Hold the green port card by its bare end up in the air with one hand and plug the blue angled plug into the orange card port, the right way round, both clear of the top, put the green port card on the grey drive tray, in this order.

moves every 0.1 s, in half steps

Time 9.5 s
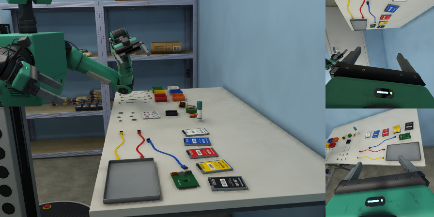C515 R423550471574555538535518408110e321590458 L468538586541540418590468530110e440586693

R497498503 L497498503
R506508511500496500500 L497498503505506488500
R520522520499492499495 L497498503514516469500
R536540532496486499500 L499498501525526448500
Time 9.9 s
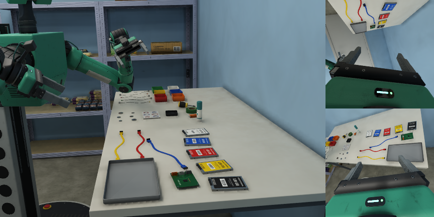C515 R425552473573555540537517409110e322590458 L468538586541540418588458523110e440584695

R548556545494482500487 L500500503536534430500
R555564552496480499500 L499500504539540420500
R557566553496478499479 L497498503539542417500
R557564553494476498500 L497498503541542418500
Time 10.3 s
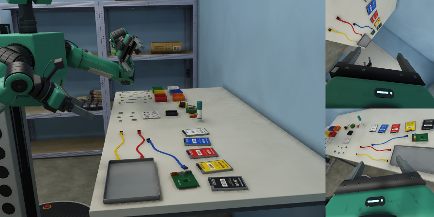C515 R439568485565557550553513416089e325590457 L468538586541540418543412479110e441575703

R557562553494474498483 L497498503541542418500
R557558553493472499500 L497498503542542417500
R558552555493468499492 L497498503541542418500
R558544555491464498500 L497498503539542417500
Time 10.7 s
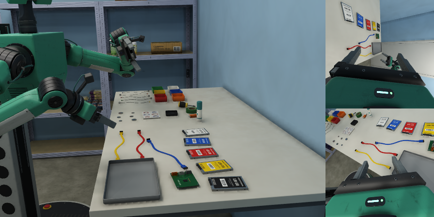C515 R452580496553559561571509430072e335584450 L468538586541540418475419447110e442565710

R554536551491464498492 L499498504539542420500
R547528547491466498500 L497498503535536427500
R544524544491466498492 L497498503528528442500
R542518540491464498500 L497498503518518465500
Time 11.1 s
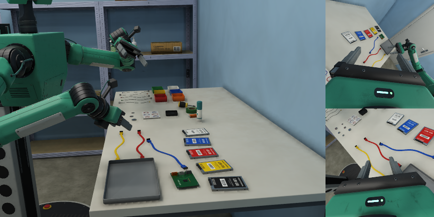C515 R462587506536563569587504450056e353578446 L468539586541540418430456443110e442557715

R542514540491464498492 L497498503508508485500
R541512539491464498500
R539510537490464499492
R536508538490464499500
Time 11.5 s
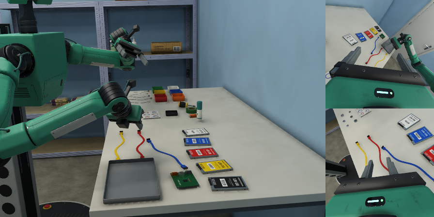C515 R471590513520567572596501472040e374583451 L468539586541540418428460444110e441556715

R536508538493464499491
R538510536493466499500
R538510536491466498500
R533512538491464498500
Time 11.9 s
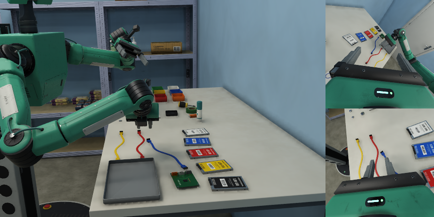C515 R480593522498571570600500503031e393585460 L468539586541540418428460444110e441556715

R531518538491464498500
R521528543491466498500
R508540548491468498500
R497544543493476499500
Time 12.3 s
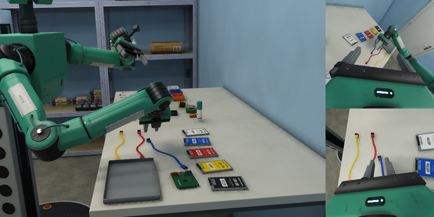C515 R484599530484575564597500525031e407585470 L468539586541540418428459444110e442556715

R489538533496484499500
R490524520497490500500
R493508507
hold
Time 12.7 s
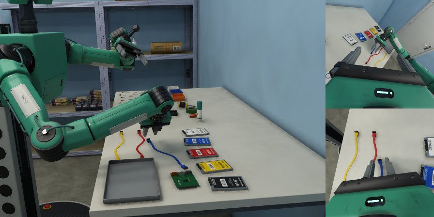C515 R483605534478576561594500534031e409587473 L468539586541540418428459444110e441556715

hold
R499498501
hold
hold
R496496502 L496496502
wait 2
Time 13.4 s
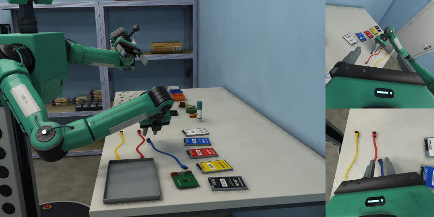C515 R482605535478576561594500533031e409587473 L468538586541540418428459444110e441556715

R499498501
hold
R499500501499498499495
R496504504499492499500
R495508506501486499496e512492505
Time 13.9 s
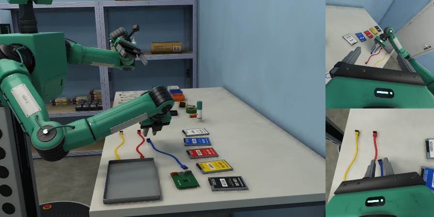C515 R482606535476577560593500537022e410587473 L468538586541540418428459444110e441556715

R494514510501482499500e517482502
R492516512500480500500e518480500
R492514512500486500500e513490503
R492512509
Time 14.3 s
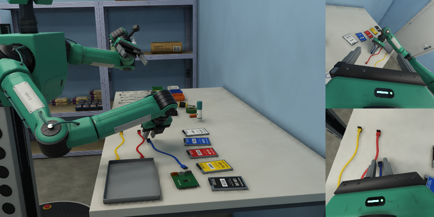C515 R481609537470577557588500547022e412584473 L468538586541540418428459444110e441556715

R493508507
R495504506
hold
hold
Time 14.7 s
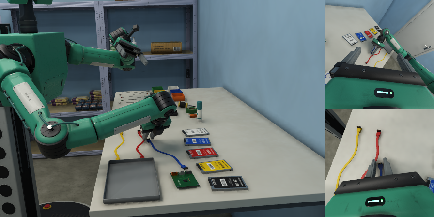C515 R480611538470577557588499548022e412585473 L468538586541540418428459444110e441556715

R499498501500500500478
hold
hold
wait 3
R499478501504504504500
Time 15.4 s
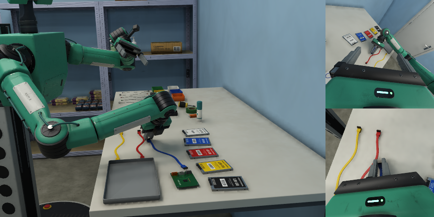C515 R481611538470576557588500548013e412585473 L468538586541540418428459444110e441556715

R499456504512508511500
R498436506518512516500
R496424510522514520500e506478490
R499414510525516523500e506474487
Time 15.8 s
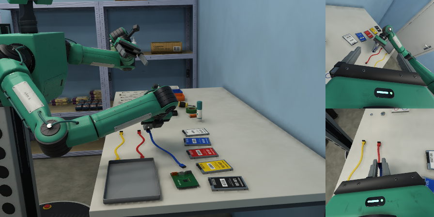C515 R480598540467565568591504541013e413582472 L468538586541540418428459444110e441556715

R500414508527518524500
R500414508525518523500
R499416510525516523500
R499418510527516521500
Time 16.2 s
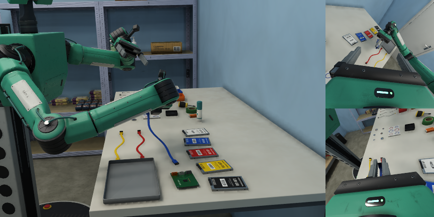C515 R481582541467548581594512531013e413580471 L468538586541540418428459444110e441556715

R502422510527518521500
R502428510525518523500
R503434511525516523500
R505438512527516524500
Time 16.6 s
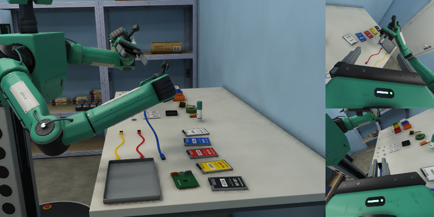C515 R482564543473523593595524521013e411581470 L468538586541540418428459444110e441556715

R505442515528516522500
R505448515527518521500
R506452514524518521500
R506456514525516523500
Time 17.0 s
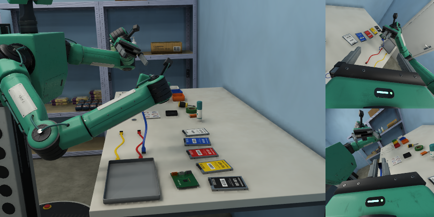C515 R483553546483500599592537515013e408585470 L468538586541540418428459444110e442556715

R508460515527516521500 L499498501500500500484
R508462515527518521500 L508496494496504504500
R508464515525518523500 L518492486491510510476
R509468514525518523500 L527488476487514515500
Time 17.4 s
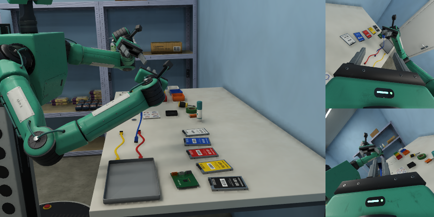C515 R486545549497480598586549513013e404591472 L470538584537539416428455448077e442556715

R511470515525518523500 L535484472483516517484
R511472515525516523500 L539482471481518518500
R509470514527516521500 L539480471480518520483
R509470514527518521500 L539480468480518520500
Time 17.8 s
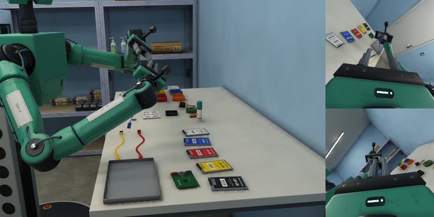C515 R488539552514462591578561513013e400597474 L479534578520531407429439465044e444560709

R509472514525518523500 L538484464483518519488
R509472511525516523500 L533490454485516516500
R509472511525516520500 L524494446488512511500
R508476509521514516500 L513500450492506506500
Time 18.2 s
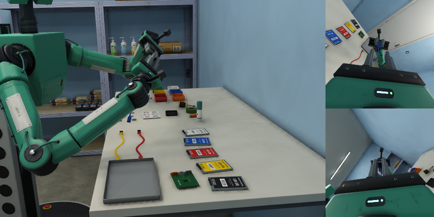C515 R491533555533450580569571516013e397603478 L487532568505522402434427481032e449565696

R503484508515510513500 L503504463
R500490506509506508500 L498502482
hold
hold
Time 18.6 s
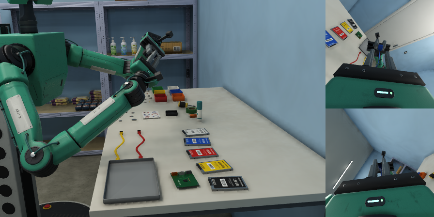C515 R492531556540446574565574518013e396604479 L487533563504520402435426482032e450566692

hold
L499498501
hold
hold
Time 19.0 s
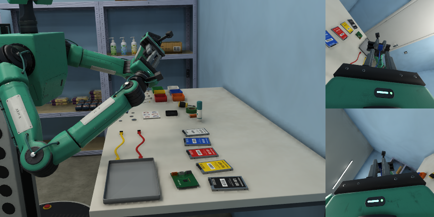C515 R492531556540446574565574518013e396604479 L487533563504520402435426482032e450566692

hold
hold
hold
hold
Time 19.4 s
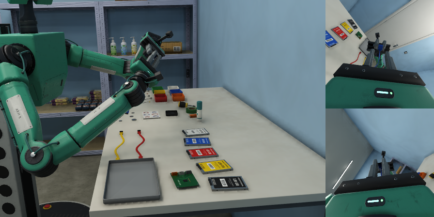C515 R492531556540446574565574518013e396604479 L487533563504520402435426482032e450566692

hold
hold
hold
hold
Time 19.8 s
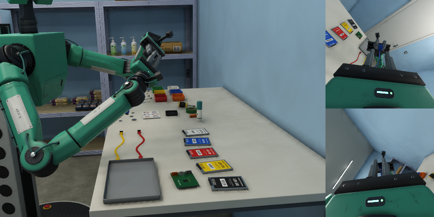C515 R492531556540446574565574518013e396604479 L487533563504520402435426482032e450566692

hold
hold
hold
hold
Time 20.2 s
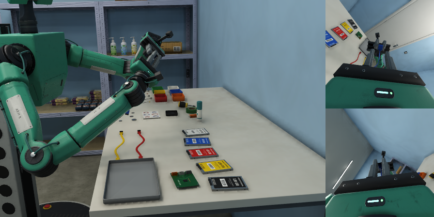C515 R492531556540446574565574518013e396604479 L487533563504520402435426482032e450566692

hold
hold
hold
L498498493
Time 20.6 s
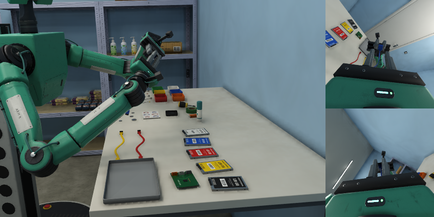C515 R492531556540446574565574518013e396604479 L487533563504520402435426482032e450566692

L499500486500500500494
L500500482
L499502480501500499490
L498502485
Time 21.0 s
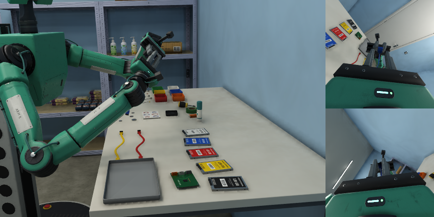C515 R492531556540446574565574518013e396604479 L488533559504521402434427482032e452565688

L498500490500498500500
L498498496
hold
hold
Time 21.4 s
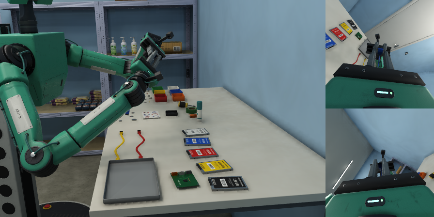C515 R492531556540446574565574518013e396604479 L488533557505521402435427481022e452565687

L499498501500500500478
hold
hold
R496498502
hold
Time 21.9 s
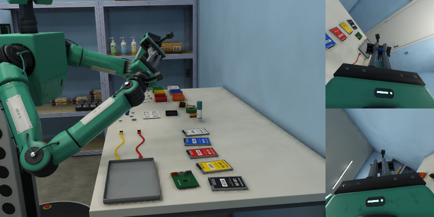C515 R492531556540446574565574518013e396604479 L488533557505521402435427481013e452565687

hold
R496498502500500500515
hold
hold
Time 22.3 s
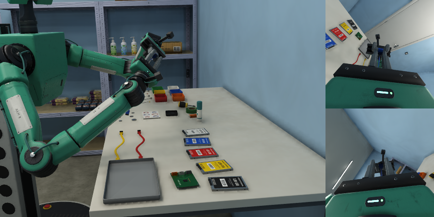C515 R492531556540446574565574518028e396605479 L488533557505521402435427481013e452565687

R499498501 L496498502
R499500499
R491510486496498504500
R483524471494498510500
R483536456488500519500
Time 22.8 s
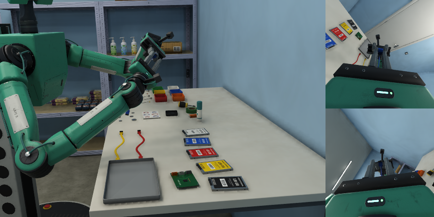C515 R490534552542450576562577517028e392603475 L488533558505521402435427481013e452565687

R490542445485500526500
R501540445482502532500 L496502504506494500500
R508536451482502535500 L494506510514488499500
R513534455482504532500 L490508518521482497500
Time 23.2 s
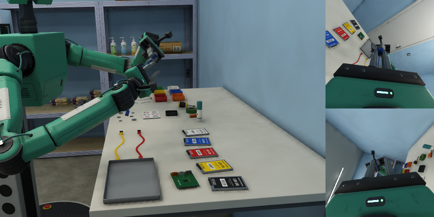C515 R491543541552470580543590506028e383587457 L487534558509526404436428475013e452562689

R514532457482504532506 L487514521525476496500
R514532457482504535500 L484516521528474496500
R514532454482504535507 L487514521530474497500
R514534454481504534500 L487512521528474496500
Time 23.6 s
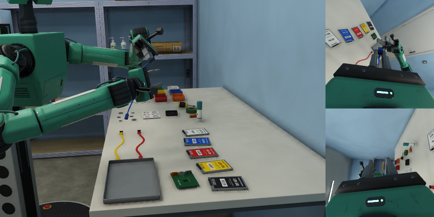C515 R494549532558491581522597494039e380568445 L485537561525541412440436453013e454551694

R513534455481504534505 L487514523528472496500
R511532454481506534500 L486514525527472497500
R511532454482504532505 L484512524527474497500
R513532453481506534500 L484510524530474497500
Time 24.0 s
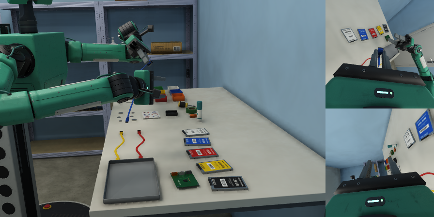C515 R498557520560520578494598479049e379553441 L482541566544558432452451427013e456541692

R511532451482506535505 L486510522530474497500
R511530451482508532500 L484510524528474496500
R510532453482508532505 L483510525528474496500
R511532451481510531500 L485510526528472496500
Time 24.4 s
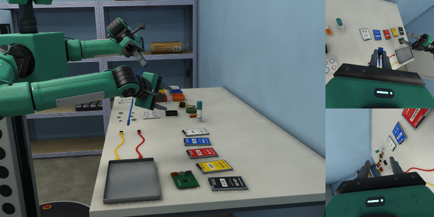C515 R501565509556544570469590468059e382547441 L479544571557569456467470410013e458530685

R513532450479514532505 L485512526527472497500
R511532448479516530500 L486518525528474498500
R511530448479516527506 L492528525530474503500
R511530448479516527500 L504548522526478510500
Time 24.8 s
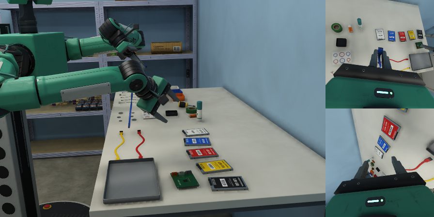C515 R504572497550566556446575461070e386544442 L477548576564575484486491401013e459523675

R512530447479518527505 L518572519522482517500e504508471
R511530448477520525500 L532588512514490523500
R511528448476520524505 L541592505506496529500
R510528447479520524500 L544594502502498531500
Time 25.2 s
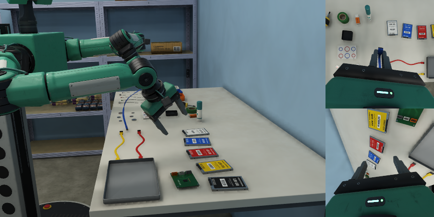C515 R507580485542583538428556459080e393542445 L484567578550586499496501400013e460528672

R508528449479520524505 L543592500500500530500
R508526446477522525500 L541588499500502527500
R508526446476522524500 L538584499500500527500
R508526449477520523500 L534578501501500525500
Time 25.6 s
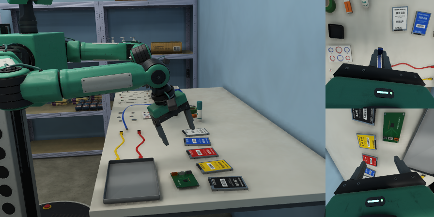C515 R509586473530594518413535465085e400540448 L493587577530595499496501400013e460540670

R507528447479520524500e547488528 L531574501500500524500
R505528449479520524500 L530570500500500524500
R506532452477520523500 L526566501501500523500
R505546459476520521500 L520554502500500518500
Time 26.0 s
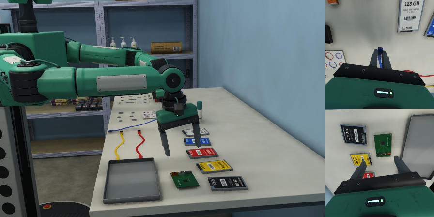C515 R511593461514599499404513475085e410538454 L500603577512599500495501400013e460548665

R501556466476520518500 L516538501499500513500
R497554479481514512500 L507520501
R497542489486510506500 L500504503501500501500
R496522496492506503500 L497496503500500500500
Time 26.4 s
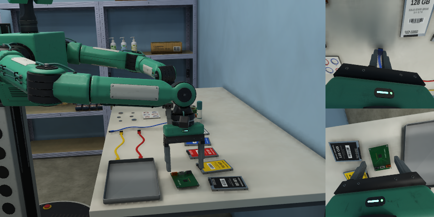C515 R511605455502599484401500486085e417541460 L503609577505600500495501400013e459551662

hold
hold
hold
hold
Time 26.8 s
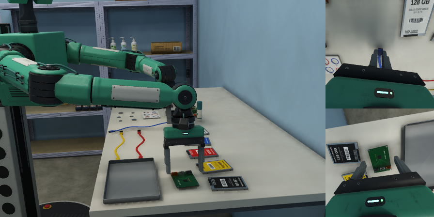C515 R511606455502599483401499487085e417541460 L503608577505600500495500400013e459551662

hold
hold
hold
R497504503500496500497 L499502501500500503500
R497514500500494500492 L499506501500500508500
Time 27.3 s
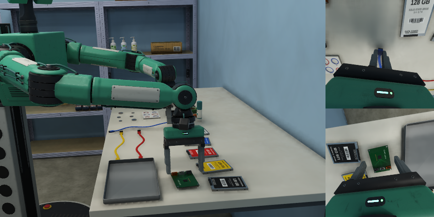C515 R511607455502599483401499486082e417541460 L503608577504600500495500400013e459551662

R497524497 L501512501501500514500
R499526499500496497500 L501514501499500516500
R499522499 L501512501499500513500
R497512500500500500500 L500508503499500510500
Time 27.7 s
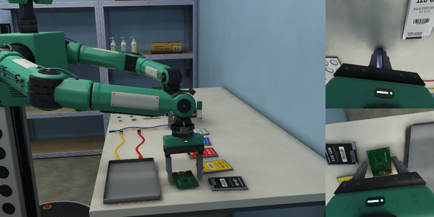C515 R511612454503599483402500483077e417544460 L503612577494600500495500400013e459553658

R497504500 L497502503500500506500
hold
hold
R497496503500500500460 L499498501500500500515
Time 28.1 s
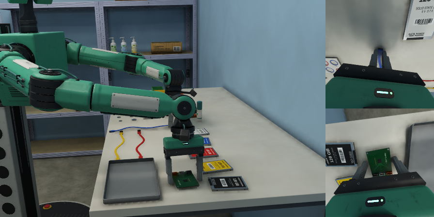C515 R511613454503599483401500483077e417544461 L503612577491600501495500400013e459553657

R497496503500500500460
R499496501500500500460
R499496501500500500490
R497496503499500499490
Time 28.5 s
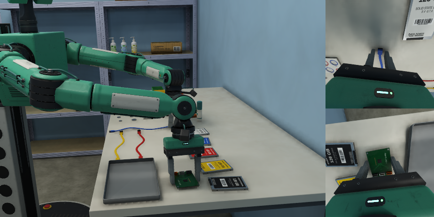C515 R511613454503599483401500483065e417544461 L503612577491600501495500400028e459553657

R497496503499500499490
hold
hold
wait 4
L497496503
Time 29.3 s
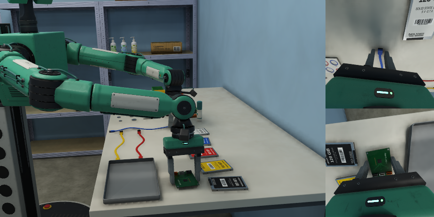C515 R511613454503598483401500483065e417544460 L503612577491600501495500400028e459553657

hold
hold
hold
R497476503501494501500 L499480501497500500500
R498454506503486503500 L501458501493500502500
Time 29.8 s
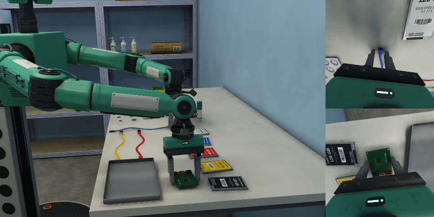C515 R511612454503599483402500481065e417544460 L503611577491600500495500400028e459553657

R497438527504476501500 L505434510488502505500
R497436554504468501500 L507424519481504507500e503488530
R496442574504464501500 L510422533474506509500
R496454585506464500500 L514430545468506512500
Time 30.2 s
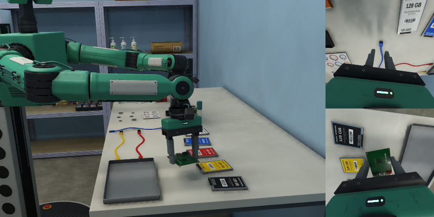C515 R511600462505599487407500463065e415539459 L505598579487599489493488401028e459549666

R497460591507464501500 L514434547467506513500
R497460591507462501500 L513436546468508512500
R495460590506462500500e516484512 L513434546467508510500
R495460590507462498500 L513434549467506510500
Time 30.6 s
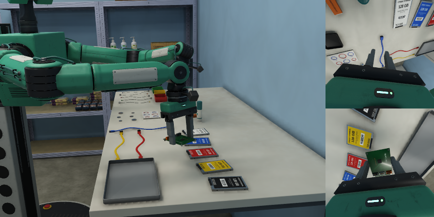C515 R510591483508599494423502436065e417536459 L509581591477590464490461409028e458549678

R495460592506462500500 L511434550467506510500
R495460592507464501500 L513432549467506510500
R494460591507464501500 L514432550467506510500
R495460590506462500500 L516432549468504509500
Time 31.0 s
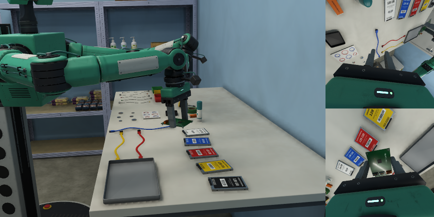C515 R510583503509600501444506417065e420534463 L512567601468576444489438422028e456550686

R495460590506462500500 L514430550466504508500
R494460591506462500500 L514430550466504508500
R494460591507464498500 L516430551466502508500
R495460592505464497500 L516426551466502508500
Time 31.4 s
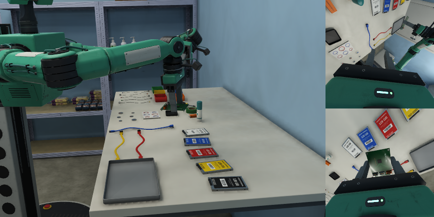C515 R509575520509599506467509406065e426531469 L516554611464561429491422438028e455549690

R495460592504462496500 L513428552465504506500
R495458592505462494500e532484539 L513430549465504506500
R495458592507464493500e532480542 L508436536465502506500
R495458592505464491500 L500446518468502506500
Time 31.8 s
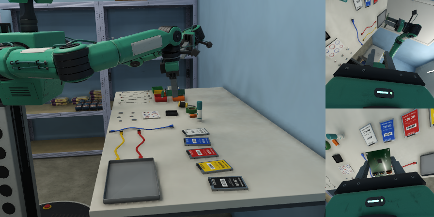C515 R508566543510599514498514401065e432527476 L519537623459535416494407464028e455547691

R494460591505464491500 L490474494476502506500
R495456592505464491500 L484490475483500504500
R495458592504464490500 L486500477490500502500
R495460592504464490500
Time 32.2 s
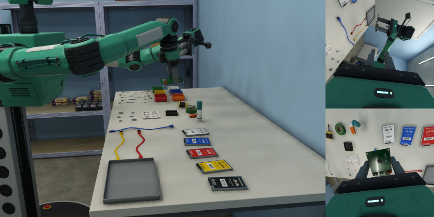C515 R508557563512597520526516405065e438524486 L518534620458522412497403477028e454552691

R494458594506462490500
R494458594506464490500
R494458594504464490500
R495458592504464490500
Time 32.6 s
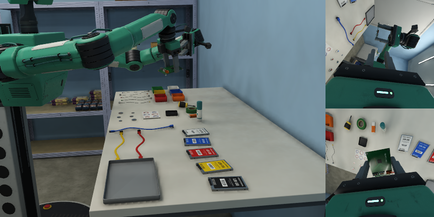C515 R507548583513596526553516417065e444521499 L518534620458522412497403477028e455552691

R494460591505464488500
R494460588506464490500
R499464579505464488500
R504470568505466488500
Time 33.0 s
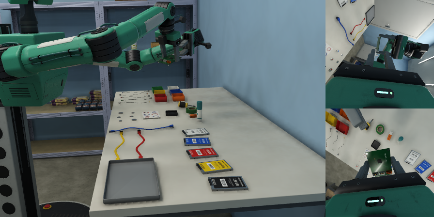C515 R506540603512594533575513435065e448518513 L518534620458522412497403477028e455552691

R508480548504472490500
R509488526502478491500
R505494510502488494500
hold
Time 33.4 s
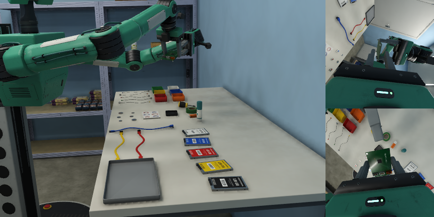C515 R508538610512592537585510449065e449517520 L518534621458522412497403477028e455552691

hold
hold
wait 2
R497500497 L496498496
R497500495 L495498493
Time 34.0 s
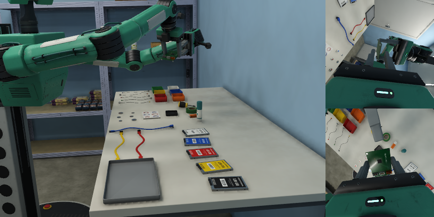C515 R508538610512592537585510449065e449517519 L518534620458522412497403477028e454552691

hold
hold
hold
L491500489508500494500
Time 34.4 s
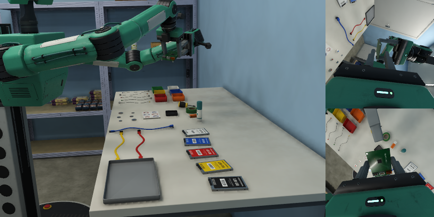C515 R508538610512592537585510448065e449518519 L518534620458522412497403477028e455552690

L485502478513500488500
L480504469513500488500
L479508463511500491495
R497498497 L478510462507500495500
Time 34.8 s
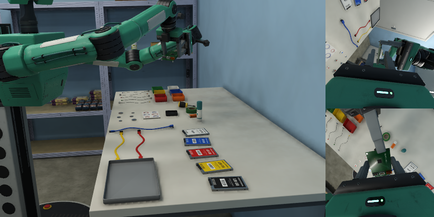C515 R508538610512592537585510449065e449518519 L514535614460533415490406468023e454551691

L479512463503500497495
L483512468
L486506474
L491502486
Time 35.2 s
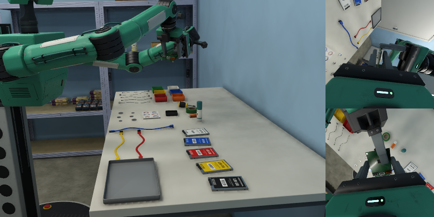C515 R508538610512592537585510449065e449518519 L511538607460535415488406467018e454554690

hold
hold
L496498499500500500482
hold
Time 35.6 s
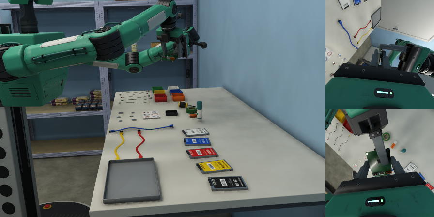C515 R508538610512592537585510449065e449518519 L511538607460535415488406467010e454554690

hold
hold
hold
hold
R497498497500500503517
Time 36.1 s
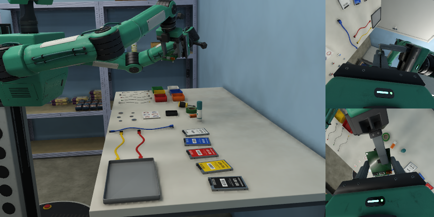C515 R508538610513592537585509448069e449518519 L511538607460534415489406467001e454555690

hold
hold
L499498499
R491498489
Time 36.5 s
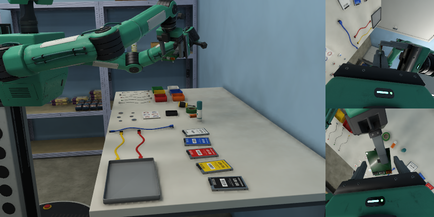C515 R508538609512592537585510448082e449518519 L511538607460535415488406467001e454555690

R480500474
R470504455500504500500
R462506437499508501500
R463520430497514503500 L502496504499498501500
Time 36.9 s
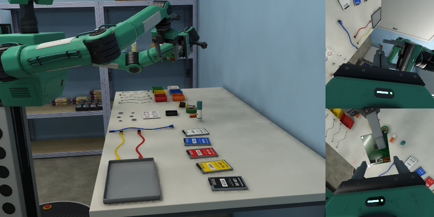C515 R502539599513592536583510445082e447519508 L511538607460535415489406467001e454554690

R472540438495522506500 L508492518497494503500
R485558454493528507500 L514490529493492505500
R497564470492532509500 L519490533492490503500
R502566477491534508500 L514492526495492503500
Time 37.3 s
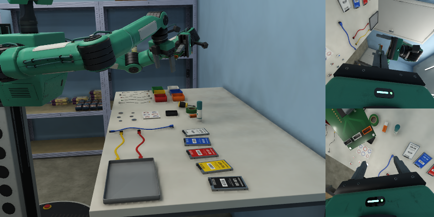C515 R500552590515595528568511427082e444523499 L515536613465529411493405471001e453555693

R502564477492534506500
R502566477493534505490
R502564477493534505500
R503564479493534505487
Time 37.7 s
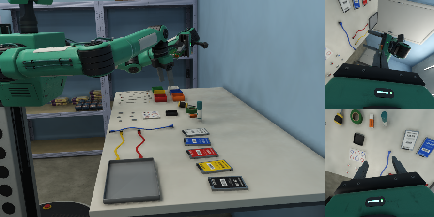C515 R501567585517597518546509412063e444528497 L515536613465529411494404471001e453555693

R503566479493534505500
R503568479493534502490
R502568477494534500500
R502570477494534500490
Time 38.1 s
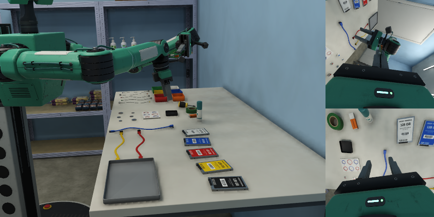C515 R502582580519598509521505402043e444533496 L515536614465529411494404471001e453555693

R504570477493534502500
R506574481494530500492e505526512
R508574485496526499500
R508566491496520499500
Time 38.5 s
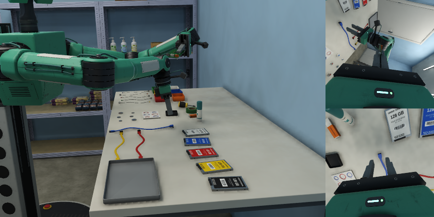C515 R504599577519598501500501400034e444539497 L515536614465529411494404471001e453555694

R507552495497512500500
R504530498499506499500
R500512497
hold
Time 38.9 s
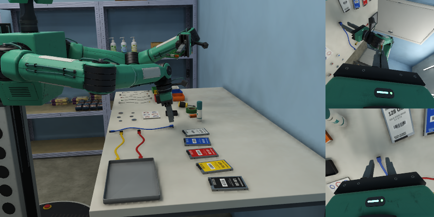C515 R506605576520598499495500400034e445543499 L515536614465529411494404471001e453555694

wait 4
R499498501
hold
hold
R499498499
hold
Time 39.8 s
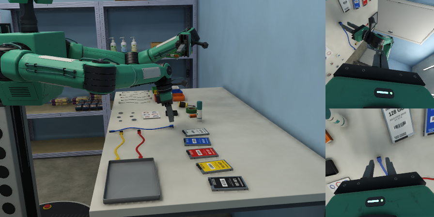C515 R506605577520598499496500400034e445543499 L515536614465529411494404471001e453555694

hold
R497504500501496499500
R499512501503492500497
R500520503503492500500
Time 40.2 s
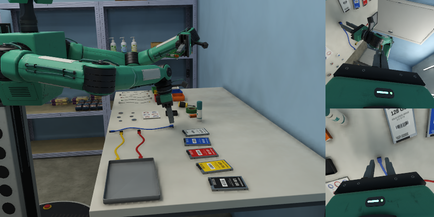C515 R506607577520598501499501400031e444544499 L515536614465529411494404471001e453555694

R500522503503492497496
R500518503
R500514500501498499497
R500510500
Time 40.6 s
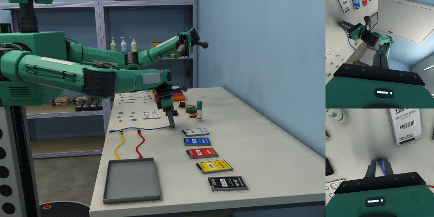C515 R506611577521598503502502400024e444546499 L515536614465529411494404471001e453555694

R500506500
R500502500
hold
hold
R499496499500500500476
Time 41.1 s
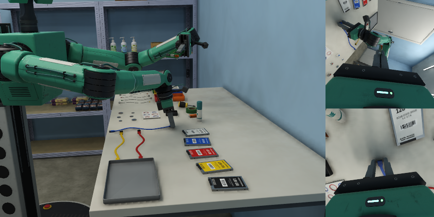C515 R507612577521598503502502400024e444547499 L515536614465529411494404471001e453555694

hold
R497498500
hold
hold
hold
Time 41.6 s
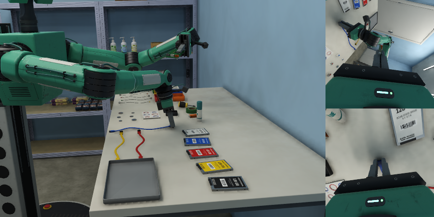C515 R507612577521598503502502400013e444547499 L515536614465529411494404471001e453555694

R493478499500498500500
R487454499
R482432500500496500500
R480418501501492501500
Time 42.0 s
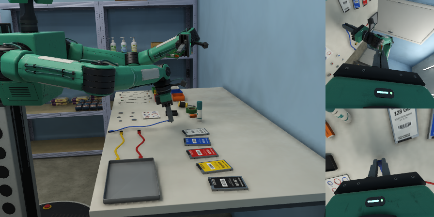C515 R505606578521598503504502400013e444543497 L515536614465529411494404471001e453555694

R485408505501484501500
R488404511501478501500
R495408514503472500500
R504412517504466501500
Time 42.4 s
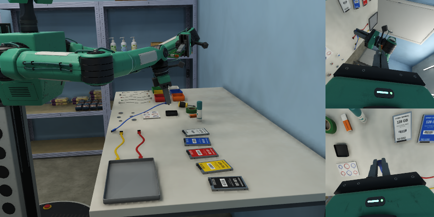C515 R502584580520598508520504402013e444534496 L515536614465529411494404471001e453555694

R505414518504462501500
R505416518504462501500
R505416518504462498500
R507416519505464497500
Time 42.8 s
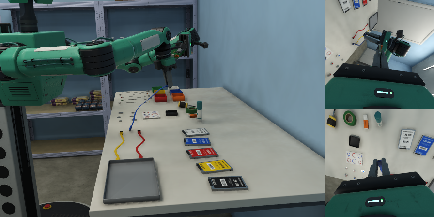C515 R504568583516597515544507410013e444527498 L515536613465529411494404471001e453555693

R505414518505464497500
R505414518505464497500
R505414518505464497500
R507414519507464495500
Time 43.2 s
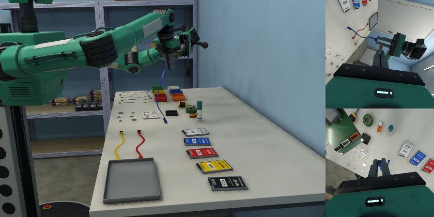C515 R506547588513596524570509429013e445520503 L515536614465529411494404471001e453555694

R507418525505464494500
R512424532505466494500
R517450544504472496500
R523476552504480496500
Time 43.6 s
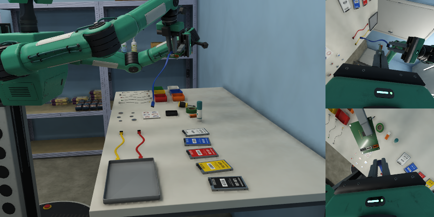C515 R509532595509595531585508449013e447513513 L515536613465529411494404471001e453555694

R521496548503486497500
R515500535 L499498499
R505500515501498499500
hold
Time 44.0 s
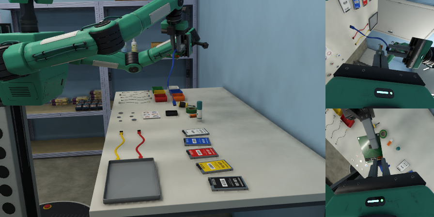C515 R513531604508594533589508455013e449513522 L515536614465529411494404471001e453555693

hold
hold
hold
hold
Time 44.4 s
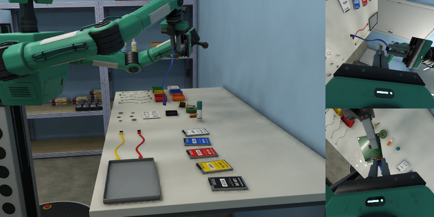C515 R513531603508594533589508455013e449513521 L515536614465529411494404471001e453555693

hold
hold
hold
hold
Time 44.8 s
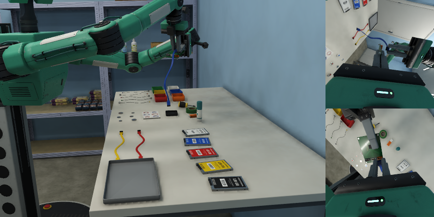C515 R513531603508594533589508455013e449513521 L515536614465529411494404471001e453555693

hold
hold
hold
hold
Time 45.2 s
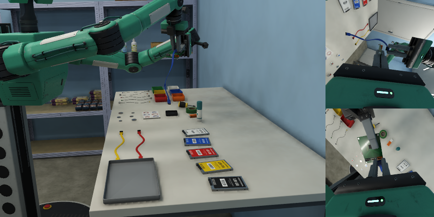C515 R513532603508594533589508455013e449513521 L515536614465529411494404471001e453555693

hold
hold
hold
hold
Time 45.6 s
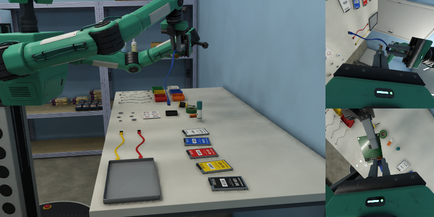C515 R513532603508594533589508455013e449513521 L515536614465529411494404471001e453555693

hold
hold
hold
hold
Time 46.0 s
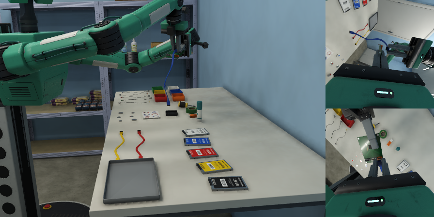C515 R513532603508594533589508455013e449513521 L515536614465529411494404471001e453555693

hold
hold
hold
hold
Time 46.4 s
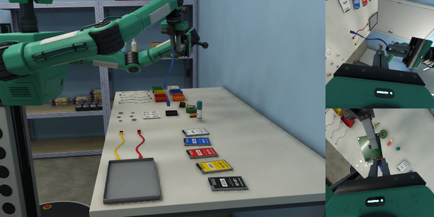C515 R513532603508594533589508455013e449513521 L515536614465529411494404471001e453555693

hold
hold
hold
hold
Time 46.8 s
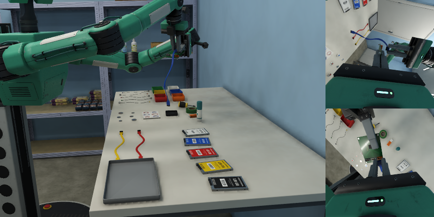C515 R513532603508594533589508455013e449513521 L515536614465529411494404471001e453555693

hold
R497502500
R499504501
R497508503
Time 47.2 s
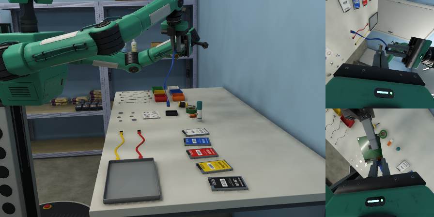C515 R513532604508594533589508455013e449513522 L515536614465529411494404471001e453555693

R497510503
R499510501501500499500
R499508501
R497506500
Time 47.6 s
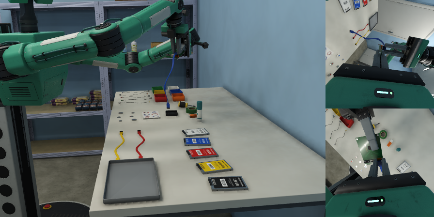C515 R513535604509594533589508455013e449515521 L515536614465529411494404471001e453555693

R496506502
R497510503503500500500
R497514503
R499518504504500498500
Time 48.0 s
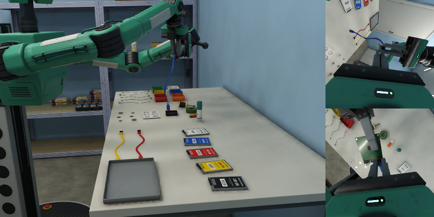C515 R513536605509593534589508455013e449516521 L515537614465530411494405470001e453555694

R498520506504500498500
R498522506504500498500
R498524506
R498524506503500500500
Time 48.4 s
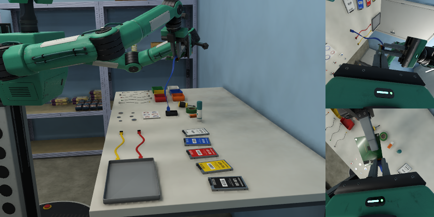C515 R513539605511592537589508455013e449518519 L516538614465533412493406467002e453554694

R498524506
R498520506501500501500
R498516506
R497510503499500501500
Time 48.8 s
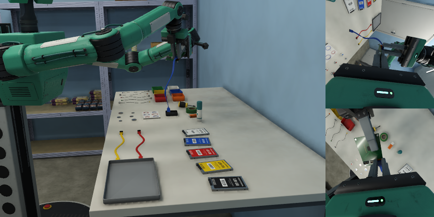C515 R513539606510592538589509455013e449519519 L516538614465533412493406467002e453554694

R496502502496500502500
R496494499496500502500
R496488496496500502500
R496486496496500502500
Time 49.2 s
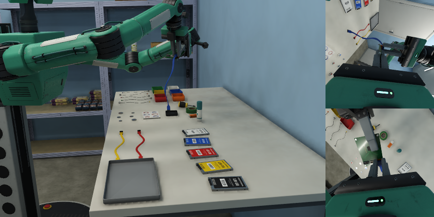C515 R513537605509593535589508454013e449517520 L515536614465530411494405470001e453554694

R496488496496500502500
R497490497
hold
hold
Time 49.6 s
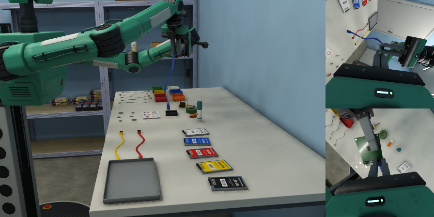C515 R513536605509594533588508454013e449515521 L515536614465529411494404472001e453555693

hold
R496498499
R496502499500500500513
hold
hold
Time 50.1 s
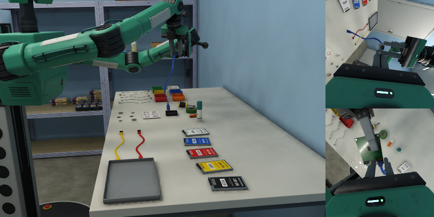C515 R513536605509594533588508454026e449515521 L515536614465529411494404472001e453555693

hold
R497496497500500500512
R498488496
R497480497501500499530
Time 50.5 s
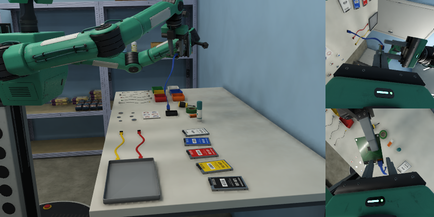C515 R513535605509594533588508454038e449515521 L515536614465529411494404471001e453555693

R494476513511500494500
R493476532521500489523
R497484543526502486500
R497494546528502487500
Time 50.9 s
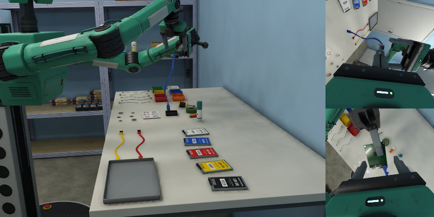C515 R513531611515588545589508455082e449517519 L515536614465529411494404471001e453555693

R498510536519502490500
R498520523510500495500
R498522511
R498518506
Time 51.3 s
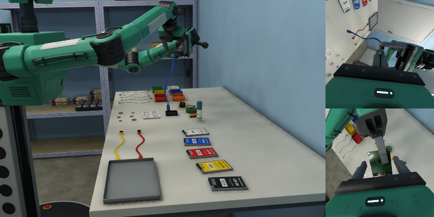C515 R513535617519583552589508455082e450522518 L515536614465529411494404471001e453555693

hold
R496502499
R497498497500500500460
R497498497500500500460
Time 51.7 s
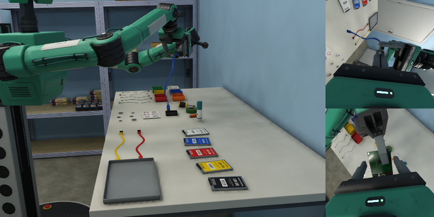C515 R513536617519583552589508455082e450522518 L515536614465529411494404471001e453555693

R499498499500500500460
R496498499500500500460
R496498499500500500490
R496498499500500500490
R496498499500500500490
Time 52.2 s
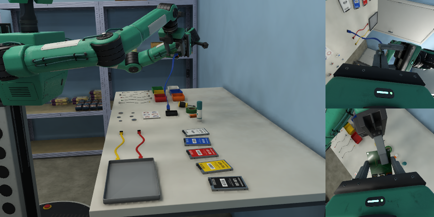C515 R513536617519583552589508455065e450522518 L515536614465529411494404471001e453555693

hold
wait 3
L497498497500500500523
hold
hold
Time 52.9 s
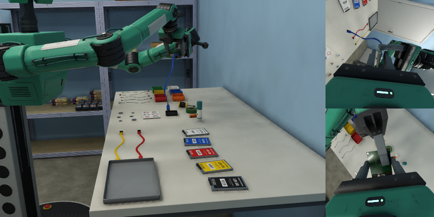C515 R513536617519583552589508455065e450522518 L515536614465529411494404471024e453555693

hold
R494500492 L499496504
R488502481 L504492514
R482506463500504500500 L509488526
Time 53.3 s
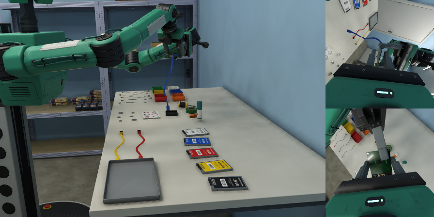C515 R511537615519583552589508454065e449523516 L516535616465529411494404471024e453554693

R475510443500510503500 L511484536
R476510431499518504500 L514482542500500500518
R481504425499528507500 L515482543
R487500421498534509500 L514484539500500500535
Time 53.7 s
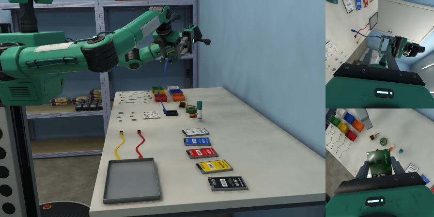C515 R508539600525584548579511440065e446525502 L520532625465529411494404472053e453550694

R488500423498536509500 L509486532
R489500426498536509500e476484452 L505490521
R487500424498536509500e475482453
R488498423498536509500e476490457
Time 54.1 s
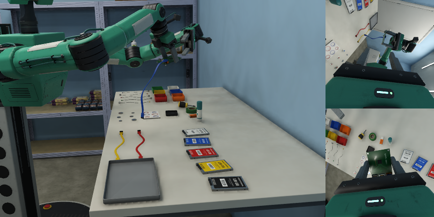C515 R506539583531587539559514421065e440522490 L521531629465528411494404472059e454547694

R488498423498536509500
R486500423496538510500 L496500499
R487500424498538509500
R487500424498536506500
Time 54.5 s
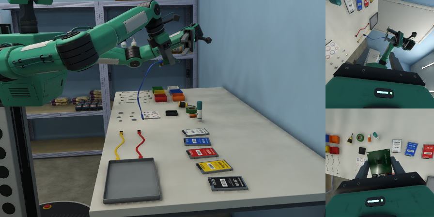C515 R504540569535589530537516408065e434520480 L521531629465529411494404472059e454547694

R486502423498536506500
R484502422500538506500
R484500422502538504500
R484500422502538504500
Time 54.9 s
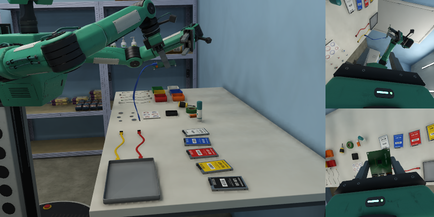C515 R501540552538590519509517402065e427520471 L521531629465529411494404472059e454547694

R483502420501538501500
R484502419503538500500
R483502420503536500500
R484502422503536500500
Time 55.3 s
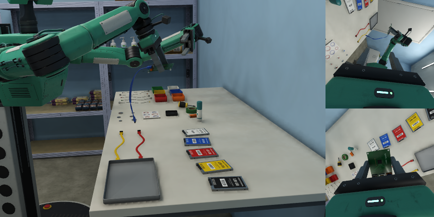C515 R498541532543590509478520405065e418521462 L521531629465529411494404472059e454547694

R483502420503538500500e460500467
R481502422503538500500
R481500422504538498500
R483504423503538500500
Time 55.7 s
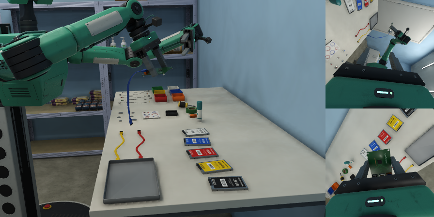C515 R494542514544590499451523416065e408522454 L521531629465529411494404472059e454547694

R483508423503536500500
R481516425503538500500
R479522428501538501500
R478528432502538504500
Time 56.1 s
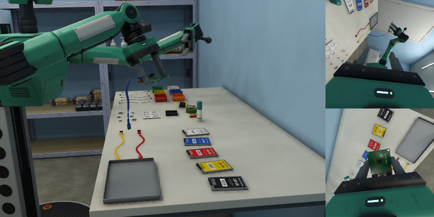C515 R491547498542590489429524433065e400524448 L521531629465529411494404472059e454547694

R478538435503536505500
R478548438503536505500e477514487
R478554440505538507500e478514489
R478558443505538507500e480514490
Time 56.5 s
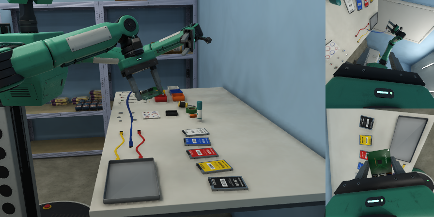C515 R486558484533593481413522457065e393527445 L521531629465529411494404471059e454547694

R477564445503536508500
R476564446503536508500
R476566446503536508500
R474566445503536508500
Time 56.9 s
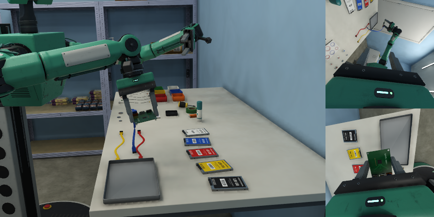C515 R482573472521595477403517483065e389532443 L521531629465529411494404471059e454547694

R474568442502536510500
R472570441501536511500
R472572441499534513500
R472572438497532513500
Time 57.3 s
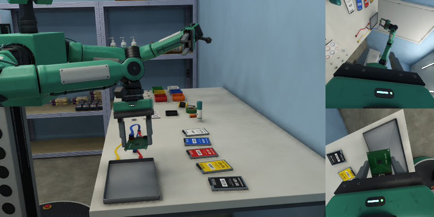C515 R476589458506596474401508510065e386536441 L521531629465529411494404471059e454547694

R472572438497530513500
R476562446498528511500e506512502
R479548457498522509500e510506504
R486528474498514506500
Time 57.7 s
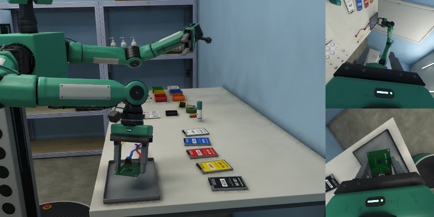C515 R472602447492596472404501528065e386538442 L521531629465529411494404471059e454547694

R492510491
hold
R499496504500500500500
hold
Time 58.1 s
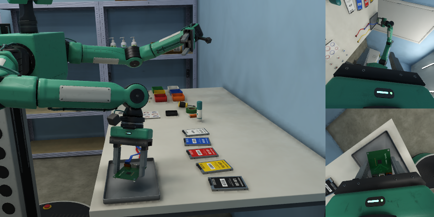C515 R472603446491596472404500529065e386539442 L521531629465529411494404471059e454547694

hold
hold
R499496504 L498498506
hold
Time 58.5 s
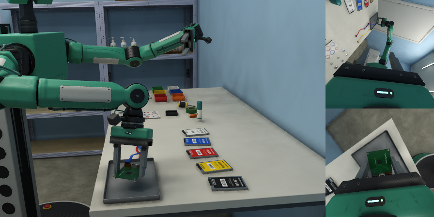C515 R472603447491596472404500529065e386539442 L521531629465529411494404471059e454547694

hold
hold
hold
hold
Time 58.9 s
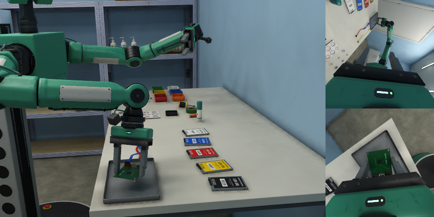C515 R472603447491596472404500529065e386539442 L521531629465529411494404471059e454547694

hold
hold
R500506500501500499500
R500518497
R501526496504500498500
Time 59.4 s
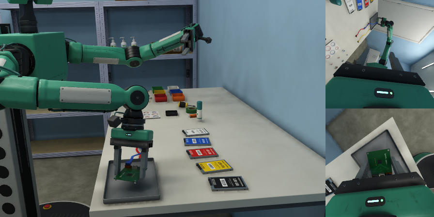C515 R472605446492596473404500529065e386539442 L521531629465529411494404471059e454547694

R501530496
R501524499
R500518500501500499500
R499512501
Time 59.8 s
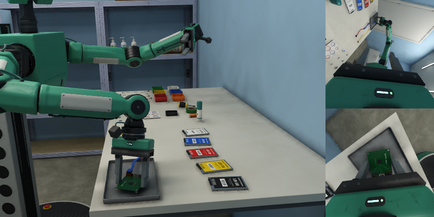C515 R473611445493596475404500530065e387541442 L521531629465529411494404471059e454547694

R497508503
hold
hold
hold
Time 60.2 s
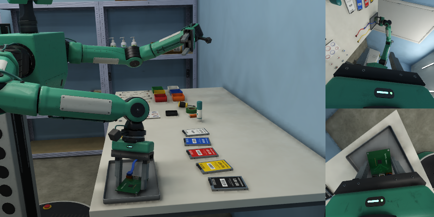C515 R473612445493597475404500530065e386542442 L521531629465529411494404471059e454547694

R499498501500500500513
hold
hold
hold
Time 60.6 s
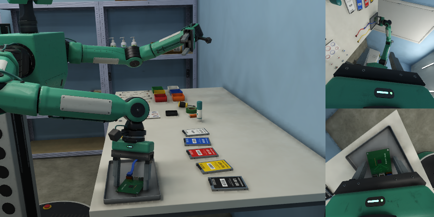C515 R473612445493597475404500530078e387542442 L521531629465529411494404471059e454547694

R499488501
R499474501
R499450504500500500507
R500424508
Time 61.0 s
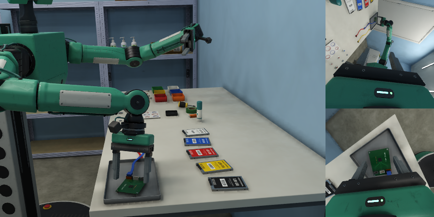C515 R473605446493597475404500529085e386540442 L521531629465529411494404471059e454547694

R501408511500500500513
R502402515
R502410515499500501508
R502426513e516478503
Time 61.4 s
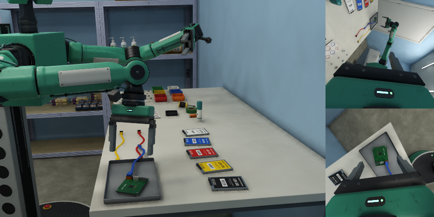C515 R473585448493597475404500529100e386536442 L521531629465529411494404471059e454547694

R500454508e510484506
R499478504e510494504
R499494501e506500502
hold
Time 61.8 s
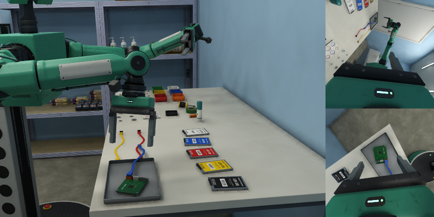C515 R474581449492597475404500529100e387534442 L521531629465529411494404471059e454547694

hold
hold
hold
hold
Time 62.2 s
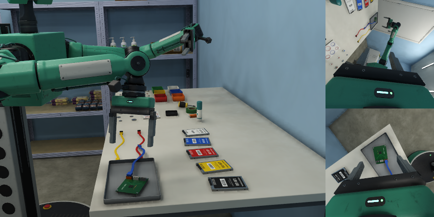C515 R474581449492596475404500529100e387534442 L521531629465529411494404471059e454547694

hold
hold
hold
hold
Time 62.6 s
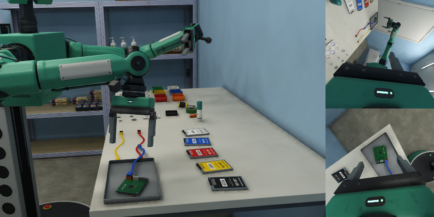C515 R474581449492597475404500529100e387534442 L521531629465529411494404471059e454547694

done
